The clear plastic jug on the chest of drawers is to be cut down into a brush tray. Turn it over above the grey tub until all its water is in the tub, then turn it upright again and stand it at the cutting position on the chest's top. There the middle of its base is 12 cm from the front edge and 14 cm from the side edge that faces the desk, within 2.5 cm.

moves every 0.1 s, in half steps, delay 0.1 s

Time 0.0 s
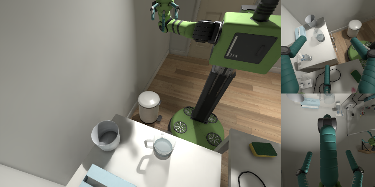C547 R526557416493555417589541519102e541586497 L608559307428555541539483591102e702556320

hold
R497506495500498500500
R492514486500496503500
R483530468501490504500
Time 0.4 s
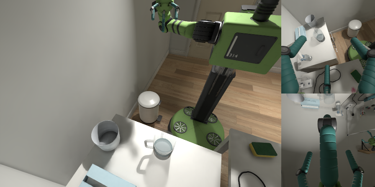C547 R526557416493555417589541520102e541586497 L608559307428555541539483591102e702556320

R470550447500486507497
R459568428500480510500
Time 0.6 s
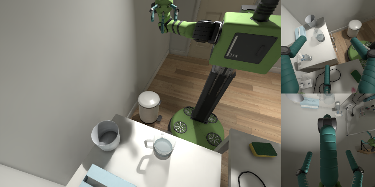C547 R525560413494555417588542522100e540587496 L608559307428555541539483591102e702556320

R452582414499476513493
R449588406500472514500
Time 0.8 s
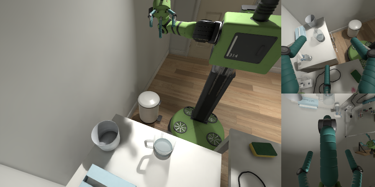C547 R522564409497555417586544526099e540588496 L608559307428555541539483591102e702556320

R449592404500472514490
R449592404500472514500
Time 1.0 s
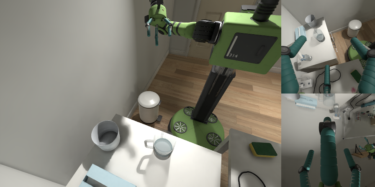C547 R518570402501555417582547532092e538589494 L608559307428555541539483591102e702556320

R449594404500472514487e453494464
R449594404499474516500e449490458
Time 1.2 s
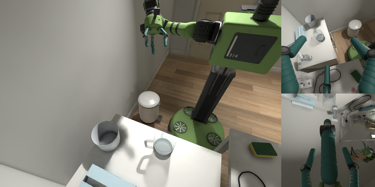C547 R515578394506555417578549539083e535589492 L608559307428555541539483591102e702556320

R449596404499474516487e444484451
R449596404500474514500e440480442
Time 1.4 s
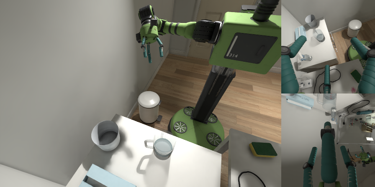C547 R510587384512555418571553546069e528587487 L608559307428555541539483591102e702556320

R451596402500472514488
R451596402500472514500
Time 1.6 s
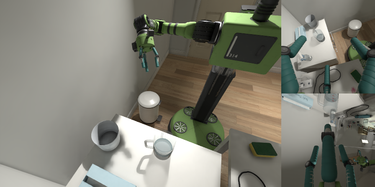C547 R507593378515556418567555550062e526586484 L608559307428555541538483591102e701556321

R454598403499472516490
R454598403499474516500
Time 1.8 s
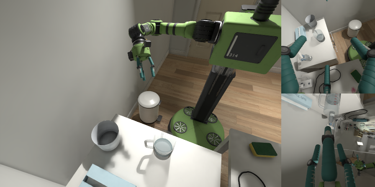C547 R503602369521556420559558556049e518583475 L608559307428555541539483591102e702555320

R456598402499474516495
R458598402500474514500
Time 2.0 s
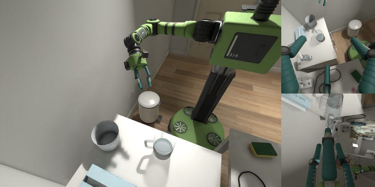C547 R499610361525557422552560560041e513579467 L608559307428555541539483591102e702555320

R460600401500474514500
R464600400500474514500
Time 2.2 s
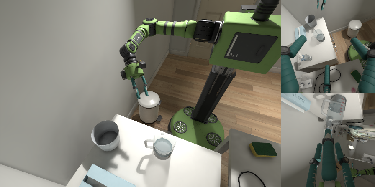C547 R496618353529558424545562564039e509575457 L608559307428555541538483591102e702555320

R469600400500474517500
R478594406499476516500
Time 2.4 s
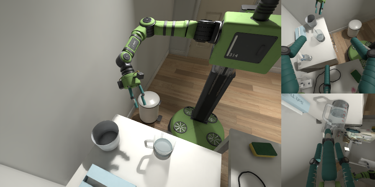C547 R494625345532559426538564567039e506573444 L608559307428555541538483591102e702555320

R489586415499478513500
R499570432500482510500
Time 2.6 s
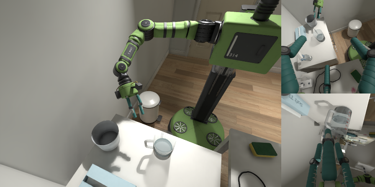C547 R492631340534560428532565569039e505574438 L608559307428555541538483591102e702555320

R506550452500488507500
R507530471499492506500
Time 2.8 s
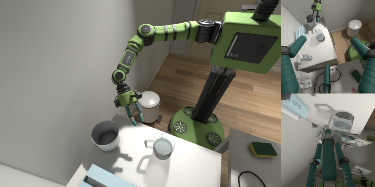C547 R492639333537561430525566571039e506577426 L608559307428555541538483591102e702555320

hold
hold
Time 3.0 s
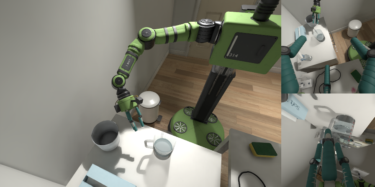C547 R493641330538562431522566572039e506578424 L608559307428555541539483591102e702555320

hold
hold
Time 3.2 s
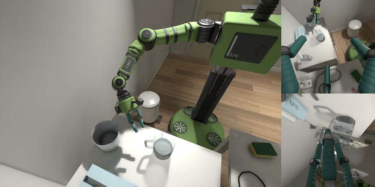C547 R493641330538562431522566571039e506578423 L608559307428555541539483591102e702555320

R505508489
R509520479500502500500
R521538461
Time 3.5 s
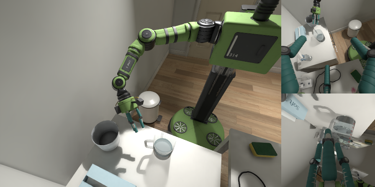C547 R493642330538562431522566571039e506579422 L608559307428555541539483591102e702555320

R529554448500504500500
R531558439
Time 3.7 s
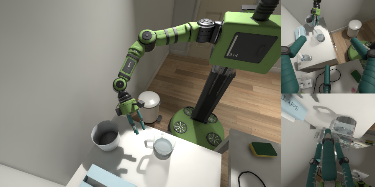C547 R494644328538562431522566571039e507580421 L608559307428555541539483591102e702555320

R531556439
R526546447
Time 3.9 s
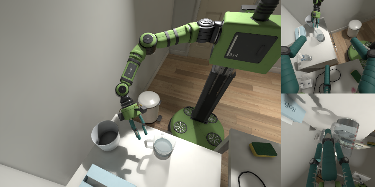C547 R497650322537562431523566571039e508584414 L608559307428555541539483591102e702555320

R523540457
R515528470
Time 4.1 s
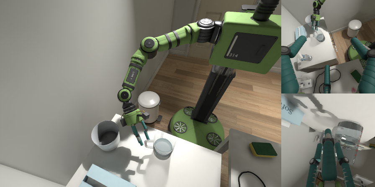C547 R499653317537562431523566571039e510587410 L608559307428555541539483591102e702555320

R511520480
R505510489
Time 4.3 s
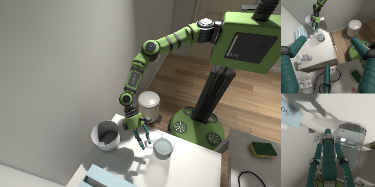C547 R501656315537562430523566571039e511588408 L608559307428555541539483591102e702555320

hold
hold
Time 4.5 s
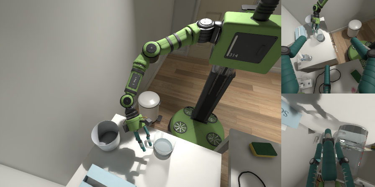C547 R501657314537562430523566571039e511589407 L608559307428555541539483591102e702555320

R500500500500500500461
hold
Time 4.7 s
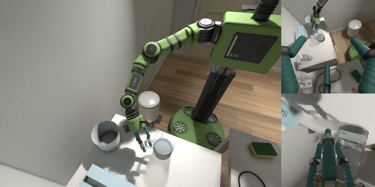C547 R501657314537562430523567571039e511589407 L608559307428555541539483591102e702555320

hold
hold
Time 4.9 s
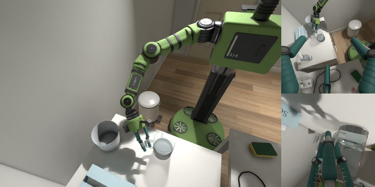C547 R501657314537562430523566571019e511589407 L608559307428555541539483591102e702555320

hold
hold
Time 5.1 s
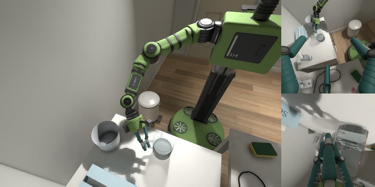C547 R501657314537562431523566571019e511589407 L608559307428555541539483591102e702555320

R500494500
R498484501498502501500
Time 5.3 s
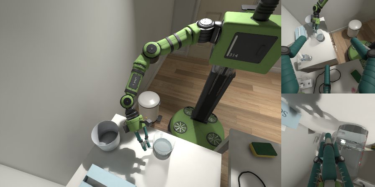C547 R501657314537562431523566571019e511589407 L608559307428555541539483591102e702555320

R490462507500506500500
R479440515499512498500e481452535
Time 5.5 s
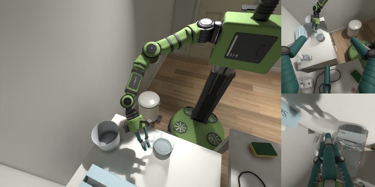C547 R501656314536562430523566571019e511587409 L608559307428555541539482591102e702555320

R456420531499520498500
R434412549500526500500
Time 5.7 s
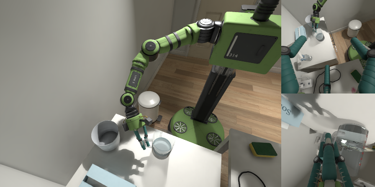C547 R499651315533562429525567570019e509583412 L608559307428555542539482591102e702556320

R413414561502530506500
R402420566504530512500
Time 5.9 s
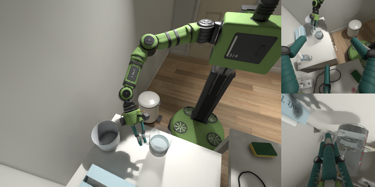C547 R496646317529562427528567569019e508580415 L608559307428555542539482591102e702556320

R397428565505530518500e491458575
R396428564507530524500e494470572
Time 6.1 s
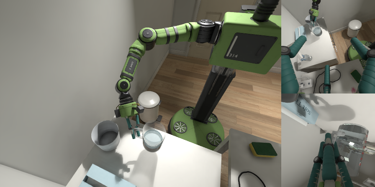C547 R486638324518564426533567566019e506573424 L608559307428555541539482591102e702556320

R396426564510530528500e498474567
R396422564511530529500e500478559
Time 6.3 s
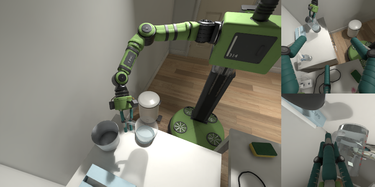C547 R477633329508567426533568565019e505571430 L608559307428555542539482591102e702556320

R395422566512532528500e502480552
R395424566515532528500e502484538
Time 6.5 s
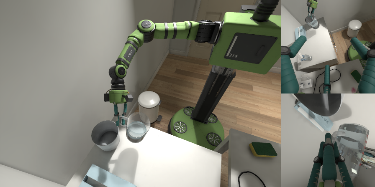C547 R469627334496570428532569565019e506569434 L608559307428555542539482591102e702556320

R394430565518532529500e503490529
R393436563518532529500e503484515
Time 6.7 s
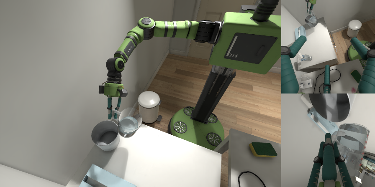C547 R462623338487571431532569565019e506569436 L608559307428555541539482591102e702556320

R394448562520534528500e502484503
R396462564520534528500
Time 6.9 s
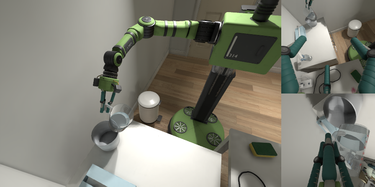C547 R452617344472573438532568566019e506567438 L608559307428555541539482591102e701555320

R398478560522534528500
R401494557523532526500
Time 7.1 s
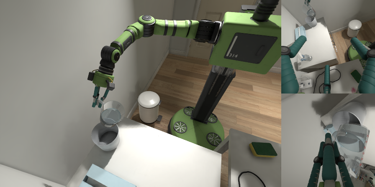C547 R443614348460574445533567567019e506566437 L608559307428555541539483591102e702555320

R411508550523530523500
R422518542520524518500
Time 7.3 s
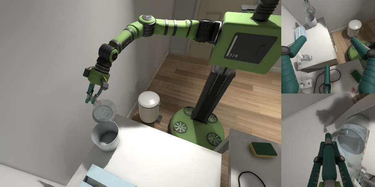C547 R435613353450574454534565568019e506565434 L608559307428555541539483591102e702555320

R443520530516518513500
R461516520511512509500
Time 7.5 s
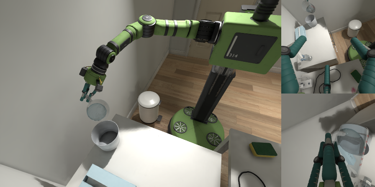C547 R428615356443573462535563569019e506565431 L608559307428555541539482591102e702555320

R481508511
hold
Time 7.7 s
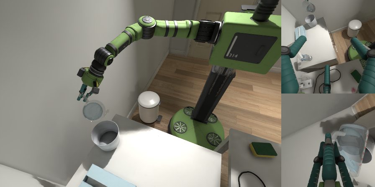C547 R425616358440573466536562570019e506566429 L608559307428555541539482591102e702555320

hold
hold
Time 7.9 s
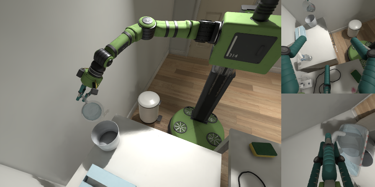C547 R425617358440573467536562570019e506566428 L608559307428555541539482591102e702555320

hold
hold
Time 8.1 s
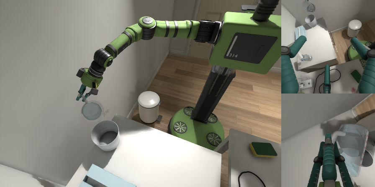C547 R425617358440573467536562570019e506566428 L608559307428555541539483591102e702555320

R503496498502500503500
R507494495507500507500e498506497
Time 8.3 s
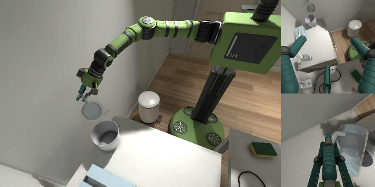C547 R425617358440573467536562570019e506566428 L608559307428555541539482591102e702555320

R510488490518500515500e499502488
R514484485524500520500e500500483
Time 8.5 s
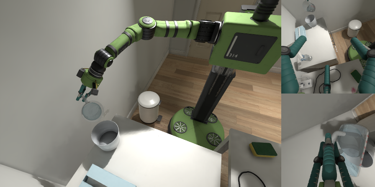C547 R425616358438572469534561572019e506566428 L608559307428555541539482591102e702556320

R515480482528500522500
R516480481527500520500
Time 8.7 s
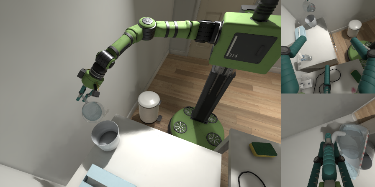C547 R426615357434570474531557576019e506566426 L608559307428555541539482591102e702555320

R516480481524502520500e503498473
R516484484523500518500
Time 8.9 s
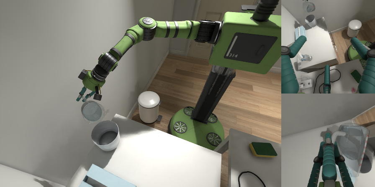C547 R427614355430568479528553580019e507565424 L608559307428555541539482591102e702555320

R516484484521500517500
R516486484521500517500
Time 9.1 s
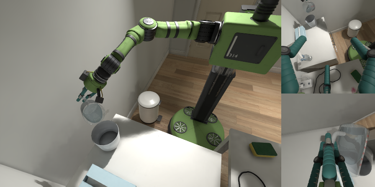C547 R428613354427566483526550582019e507565423 L608559307428555541539482591102e702556320

R518486480521500517500
R518486480520500518500
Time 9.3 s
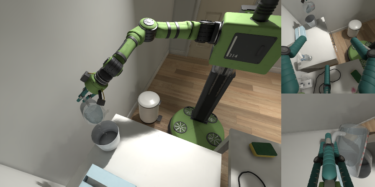C547 R429612352423563487523546586019e507565419 L608559307428555541539482591102e701556320

R518486480520500518500
R518486480521500517500
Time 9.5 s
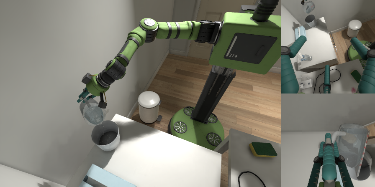C547 R430611351421560490521543588019e508565418 L608559307428555541539482591102e701556320

R519486479521500517500
R519486479521500517500
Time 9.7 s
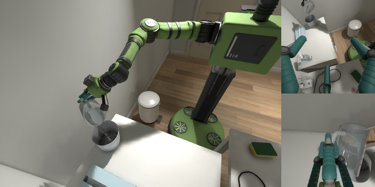C547 R432610349417556494519537591019e509564414 L608559307428555541539482591102e701556320

R520488476521500517500
R520488476521500517500
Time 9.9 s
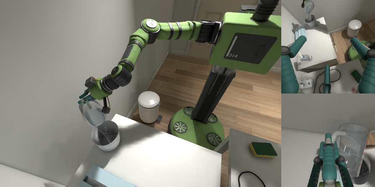C547 R433609348415553497518534592019e509564412 L608559307428555541539482591102e701556320

R520488476521500517500
R520488476521500517500
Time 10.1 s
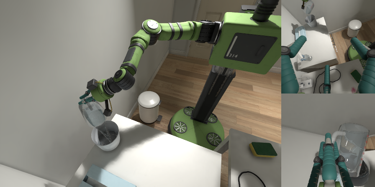C547 R435609346413549500516529594019e510564409 L608559307428555541539483591102e701556320

R522490475521500517500
R523490474523500518500
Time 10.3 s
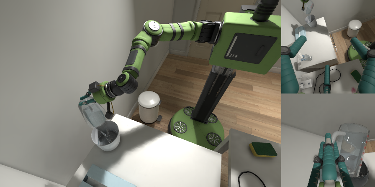C547 R436607344410544503514523596019e512564404 L608559307428555541539483591102e701556320

R525492470524500520500
R527492466528500522500
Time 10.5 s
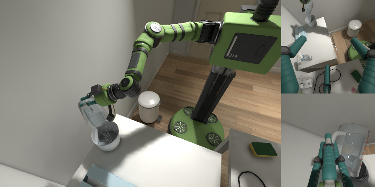C547 R438607342408539506513518598019e514564401 L608559307428555541539483591102e701556320

R531492461533500526500
R535494456537500528500
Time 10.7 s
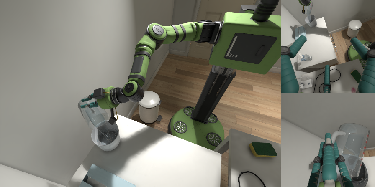C547 R440606339406532508512511599019e516566396 L608559307428555541539483591102e701556320

R537496452538500530500
R539498451538500530500
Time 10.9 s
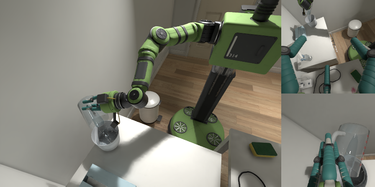C547 R443606335403524511512502599018e519568390 L608559307428555541539483591102e701556320

R539502451536500531500
R538502454535500529500e551560440 Le500498500
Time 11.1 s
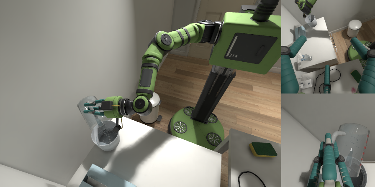C547 R446606332402514513512493599018e524572384 L608559307428555541539483591102e701556320

R532504463529500524500
R525504473521500517500
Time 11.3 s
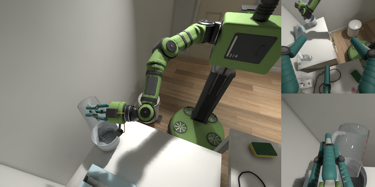C547 R449606328401505514513485598018e528576380 L608559307428555541539483591102e701555320

R514504485512500511500
hold
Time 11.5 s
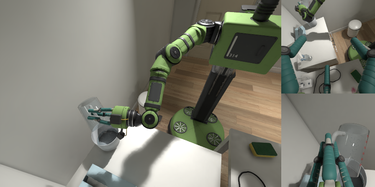C547 R451606326401500514514479597018e530579378 L608559307428555541539482591102e702555321

hold
hold
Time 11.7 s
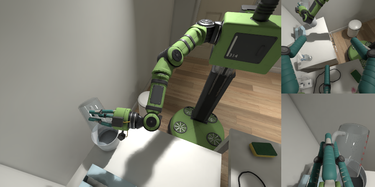C547 R452606325401498514514478597018e530580377 L608559307428555541539483591102e702555321

hold
hold
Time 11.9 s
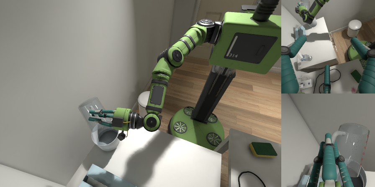C547 R452606325401498514514478597018e530580377 L608559307428555541539483591102e702555321

hold
R500498500
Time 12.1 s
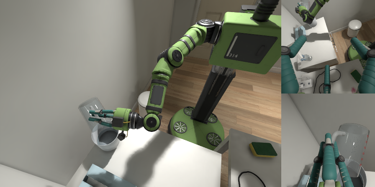C547 R452607325401498514514478597018e530580377 L608559307428555541539483591102e702555321

hold
R498498501
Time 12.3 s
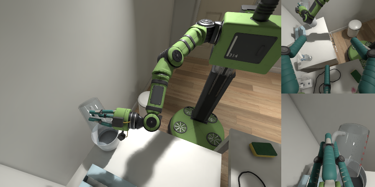C547 R452607325401498514514478597018e530580377 L608559307428555541539483591102e702555321

R495498506498500497500
R489496512490500492500
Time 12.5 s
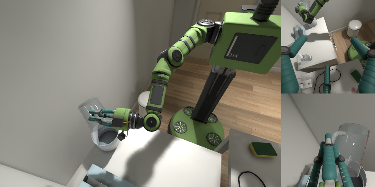C547 R452606325401498514514478597018e530580378 L608559307428555541539483591102e702555321

R480494527481500484500
R470492538472500478500
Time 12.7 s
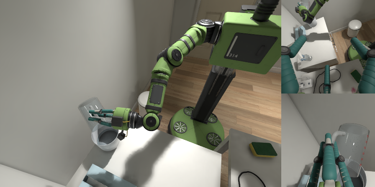C547 R451606326401499514514479597018e529579378 L608559307428555541539482591102e702555321

R464492547466500473500
R462494551461500469500
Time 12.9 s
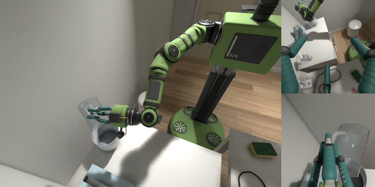C547 R449606328401506514513485598018e526575381 L608559307428555542539482591102e702555321

R461498552458500468500
R460500550458500468500
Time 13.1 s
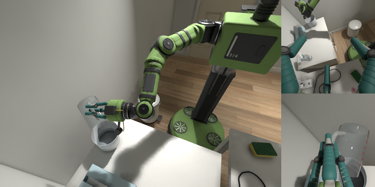C547 R445605333402518512512496599018e519569390 L608559307428555541539482591102e702555321

R460506550458500468500
R461508549458500468500
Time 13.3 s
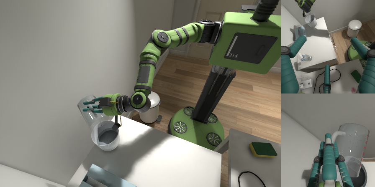C547 R442605337404528510512507599018e515567397 L608559307428555542539482591102e702555321

R461512549460500467500
R463514548460500467500
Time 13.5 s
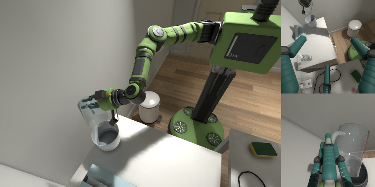C547 R439606341407537506513517598018e512565403 L608559307428555542539482591102e702555321

R463518545460500467500
R472520540458498468500
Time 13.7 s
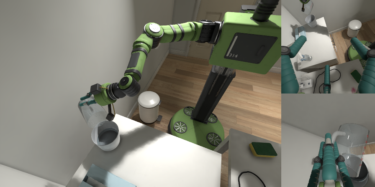C547 R435607345411546502515526595018e510565409 L608559307428555542539482591102e702555321

R492518527461498469500
R522510511461494469500
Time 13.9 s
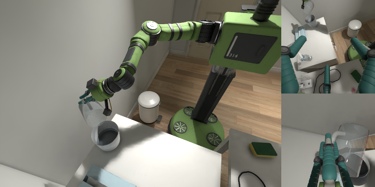C547 R433609348416554496518535592018e508566415 L608559307428555541539482591102e702555321

R562500488461492469500
R594494471460488467500
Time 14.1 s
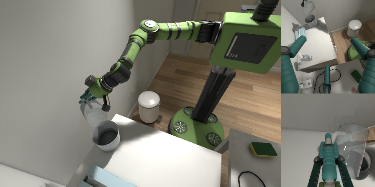C547 R434610349420559491520541589018e508566418 L608559307428555541539482591102e702555321

R614492457461486466500
R619498451463486465500
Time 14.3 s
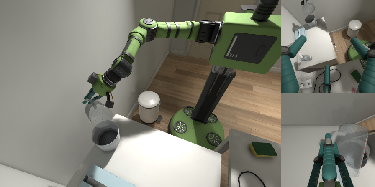C547 R442610347427565479522551583018e506565426 L608559307428555542539482591102e702555321

R623514448466486465500
R621530447466486465500
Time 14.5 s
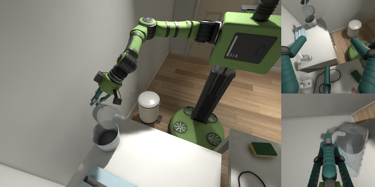C547 R452609343435570469524557579018e506566429 L608559307428555542539482591102e702555321

R623550445465486464500e498514521
R623562445466486463500
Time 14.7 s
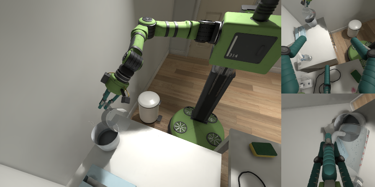C547 R462612339443572461526562574018e506567431 L608559307428555542539482591102e702555321

R625570444466486463500
R625574442468486461500
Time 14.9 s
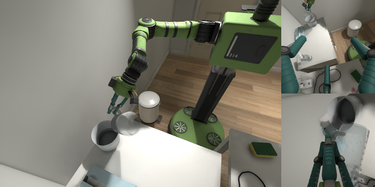C547 R469615335450573454529565570018e506568431 L608559307428555542539482591102e702555321

R625572442468486461500
R626570439470484460500
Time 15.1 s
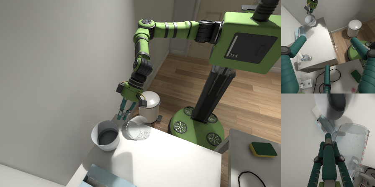C547 R481623330461573444535568565018e505571431 L608559307428555541539483591102e702555321

R626566439471484462500
R626562439471486462500e500526466
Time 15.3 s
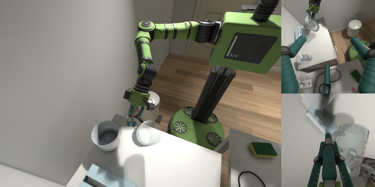C547 R491628325472572436540569560018e505573430 L608559307428555541539483591102e702555321

R627560438474486462500
R627558438476486466500
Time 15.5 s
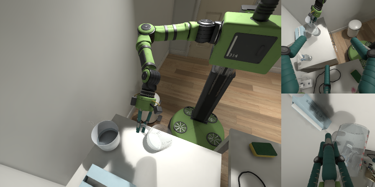C547 R499632322479570432543569558018e505574428 L608559307428555541539483591102e702555321

R626560436481486469500
R624562437486486476500
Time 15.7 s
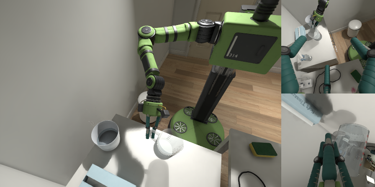C547 R509637317489567426548569555018e506577425 L608559307428555541539483591102e702555321

R615566441490486482500
R601570449492486489500
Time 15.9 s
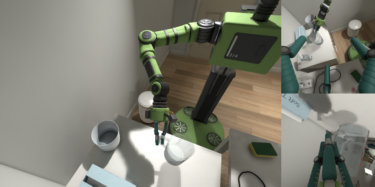C547 R521643311498563423552567553018e508583417 L608559307428555541539483591102e702555321

R571570462495490493500
R544564476498492497500
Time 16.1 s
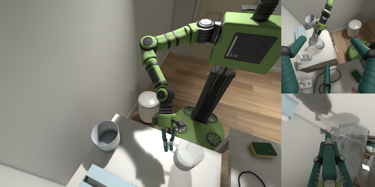C547 R529649307503562422552566554018e509589413 L608559307428555541539483591102e702555321

R519548489
R508530497
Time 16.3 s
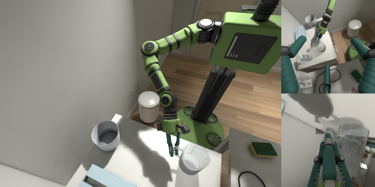C547 R533654305505562421551566555018e511592411 L608559307428555541539483591102e702555321

R503516500
hold
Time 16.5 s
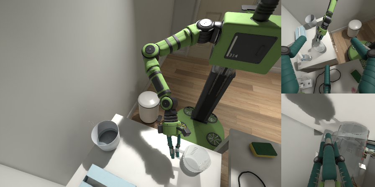C547 R533656304506562421551566555018e511593411 L608559307428555541539483591102e702555321

R500502500
hold
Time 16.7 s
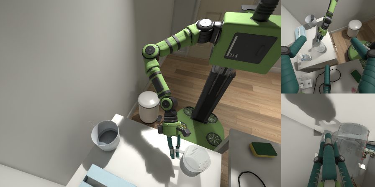C547 R534657305506561421551566555018e511593411 L608559307428555541539483591102e702555321

hold
hold
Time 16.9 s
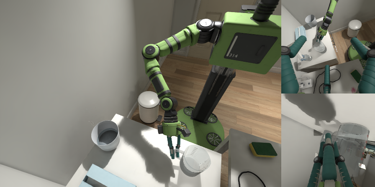C547 R534657304506561421551566555018e511593411 L608559307428555541539483591102e702555321

R500500500500500500521
hold
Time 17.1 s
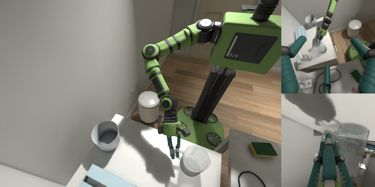C547 R534657304506561421551566555018e511593411 L608559307428555541539483591102e702555321

hold
hold
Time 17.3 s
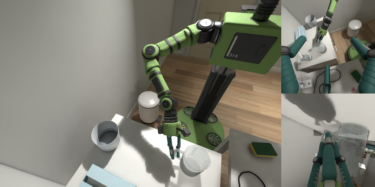C547 R534657304506561421551566555038e511593411 L608559307428555541539483591102e702555321

hold
R498498504
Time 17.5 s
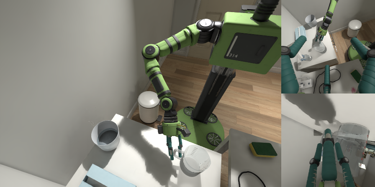C547 R534657304506561421551566555039e511593411 L608559307428555541539483591102e702555321

R497494510
R496484522e491486519
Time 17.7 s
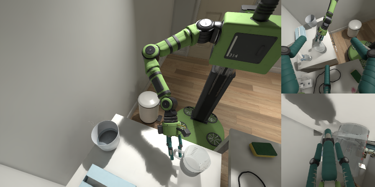C547 R534657305506561421551566555039e511593411 L608559307428555541539483591102e702555321

R495472535e485476535
R496462549e481470550
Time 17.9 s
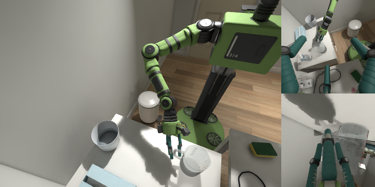C547 R533655306506561421551566555039e510592413 L608559307428555541539482591102e702555321

R495454559e481468560
R497452568e482468569
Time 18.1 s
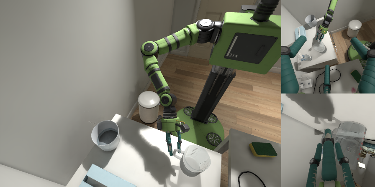C547 R532652310506561421551566555039e508589418 L608559307428555542539482591102e702555321

R496448574500500500540e485468576
R496448581500500500540e488466587
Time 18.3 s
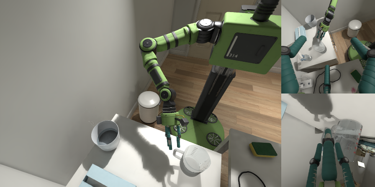C547 R532648316506561421551566555039e507587424 L608559307428555542539482591102e702555321

R496444588500500500540e492464596
R496444596500500500540e498464602
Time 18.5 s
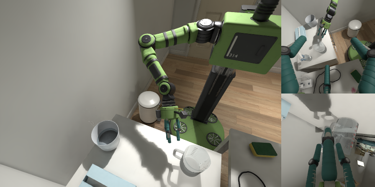C547 R532645321505561421551566555054e506585427 L608559307428555542539482591102e702555321

R497446600500500500527
R497456590
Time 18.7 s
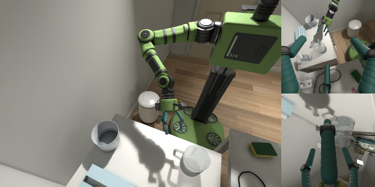C547 R531641328505561421551566555091e506582435 L608559307428555542539482591102e702555320

R496466571
R498478546
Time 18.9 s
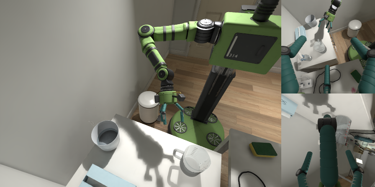C547 R531636337505561421551566554102e507579447 L608559307428555541539482591102e701556321

hold
hold
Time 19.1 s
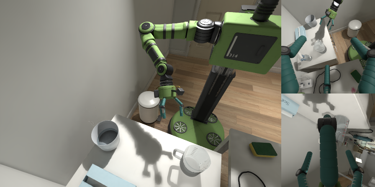C547 R530634341505561421551566554102e507579449 L608559307428555541539483591102e701556321

hold
hold
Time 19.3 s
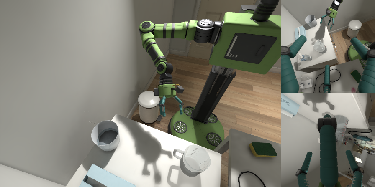C547 R530634341505561421551566555102e507579451 L608559307428555541539482591102e701555321

hold
hold
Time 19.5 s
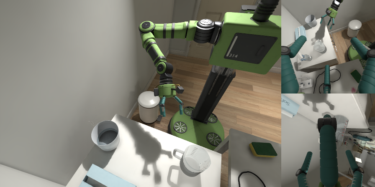C547 R530634341505561421551566555102e507579451 L608559307428555541539482591102e701555321

hold
hold
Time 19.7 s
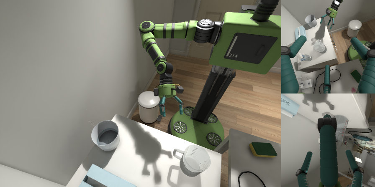C547 R530634342505561421551566555102e507579451 L608559307428555541539483591102e701555321

hold
hold
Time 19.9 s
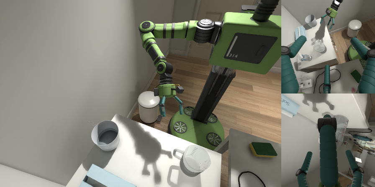C547 R530634341505561421551566555102e507579451 L608559307428555541539483591102e701555321

hold
hold
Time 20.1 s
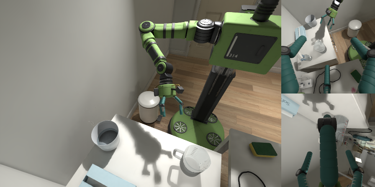C547 R530634341505561421551566555102e507579451 L608559307428555541539483591102e701555321

hold
hold
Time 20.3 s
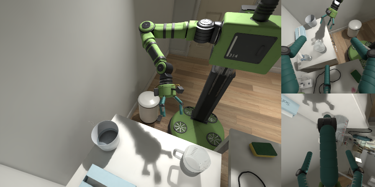C547 R530634341505561421551566555102e507579451 L608559307428555541539483591102e701555321

hold
hold
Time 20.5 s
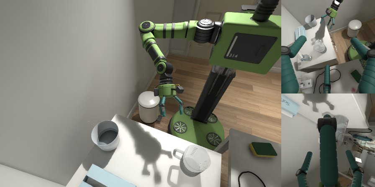C547 R530634341505561421551566555102e507579451 L608559307428555541539483591102e701555321

hold
hold
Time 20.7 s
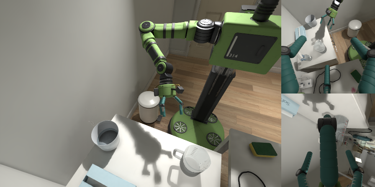C547 R530634341505561421551566555102e507579451 L608559307428555541539483591102e701555321

done
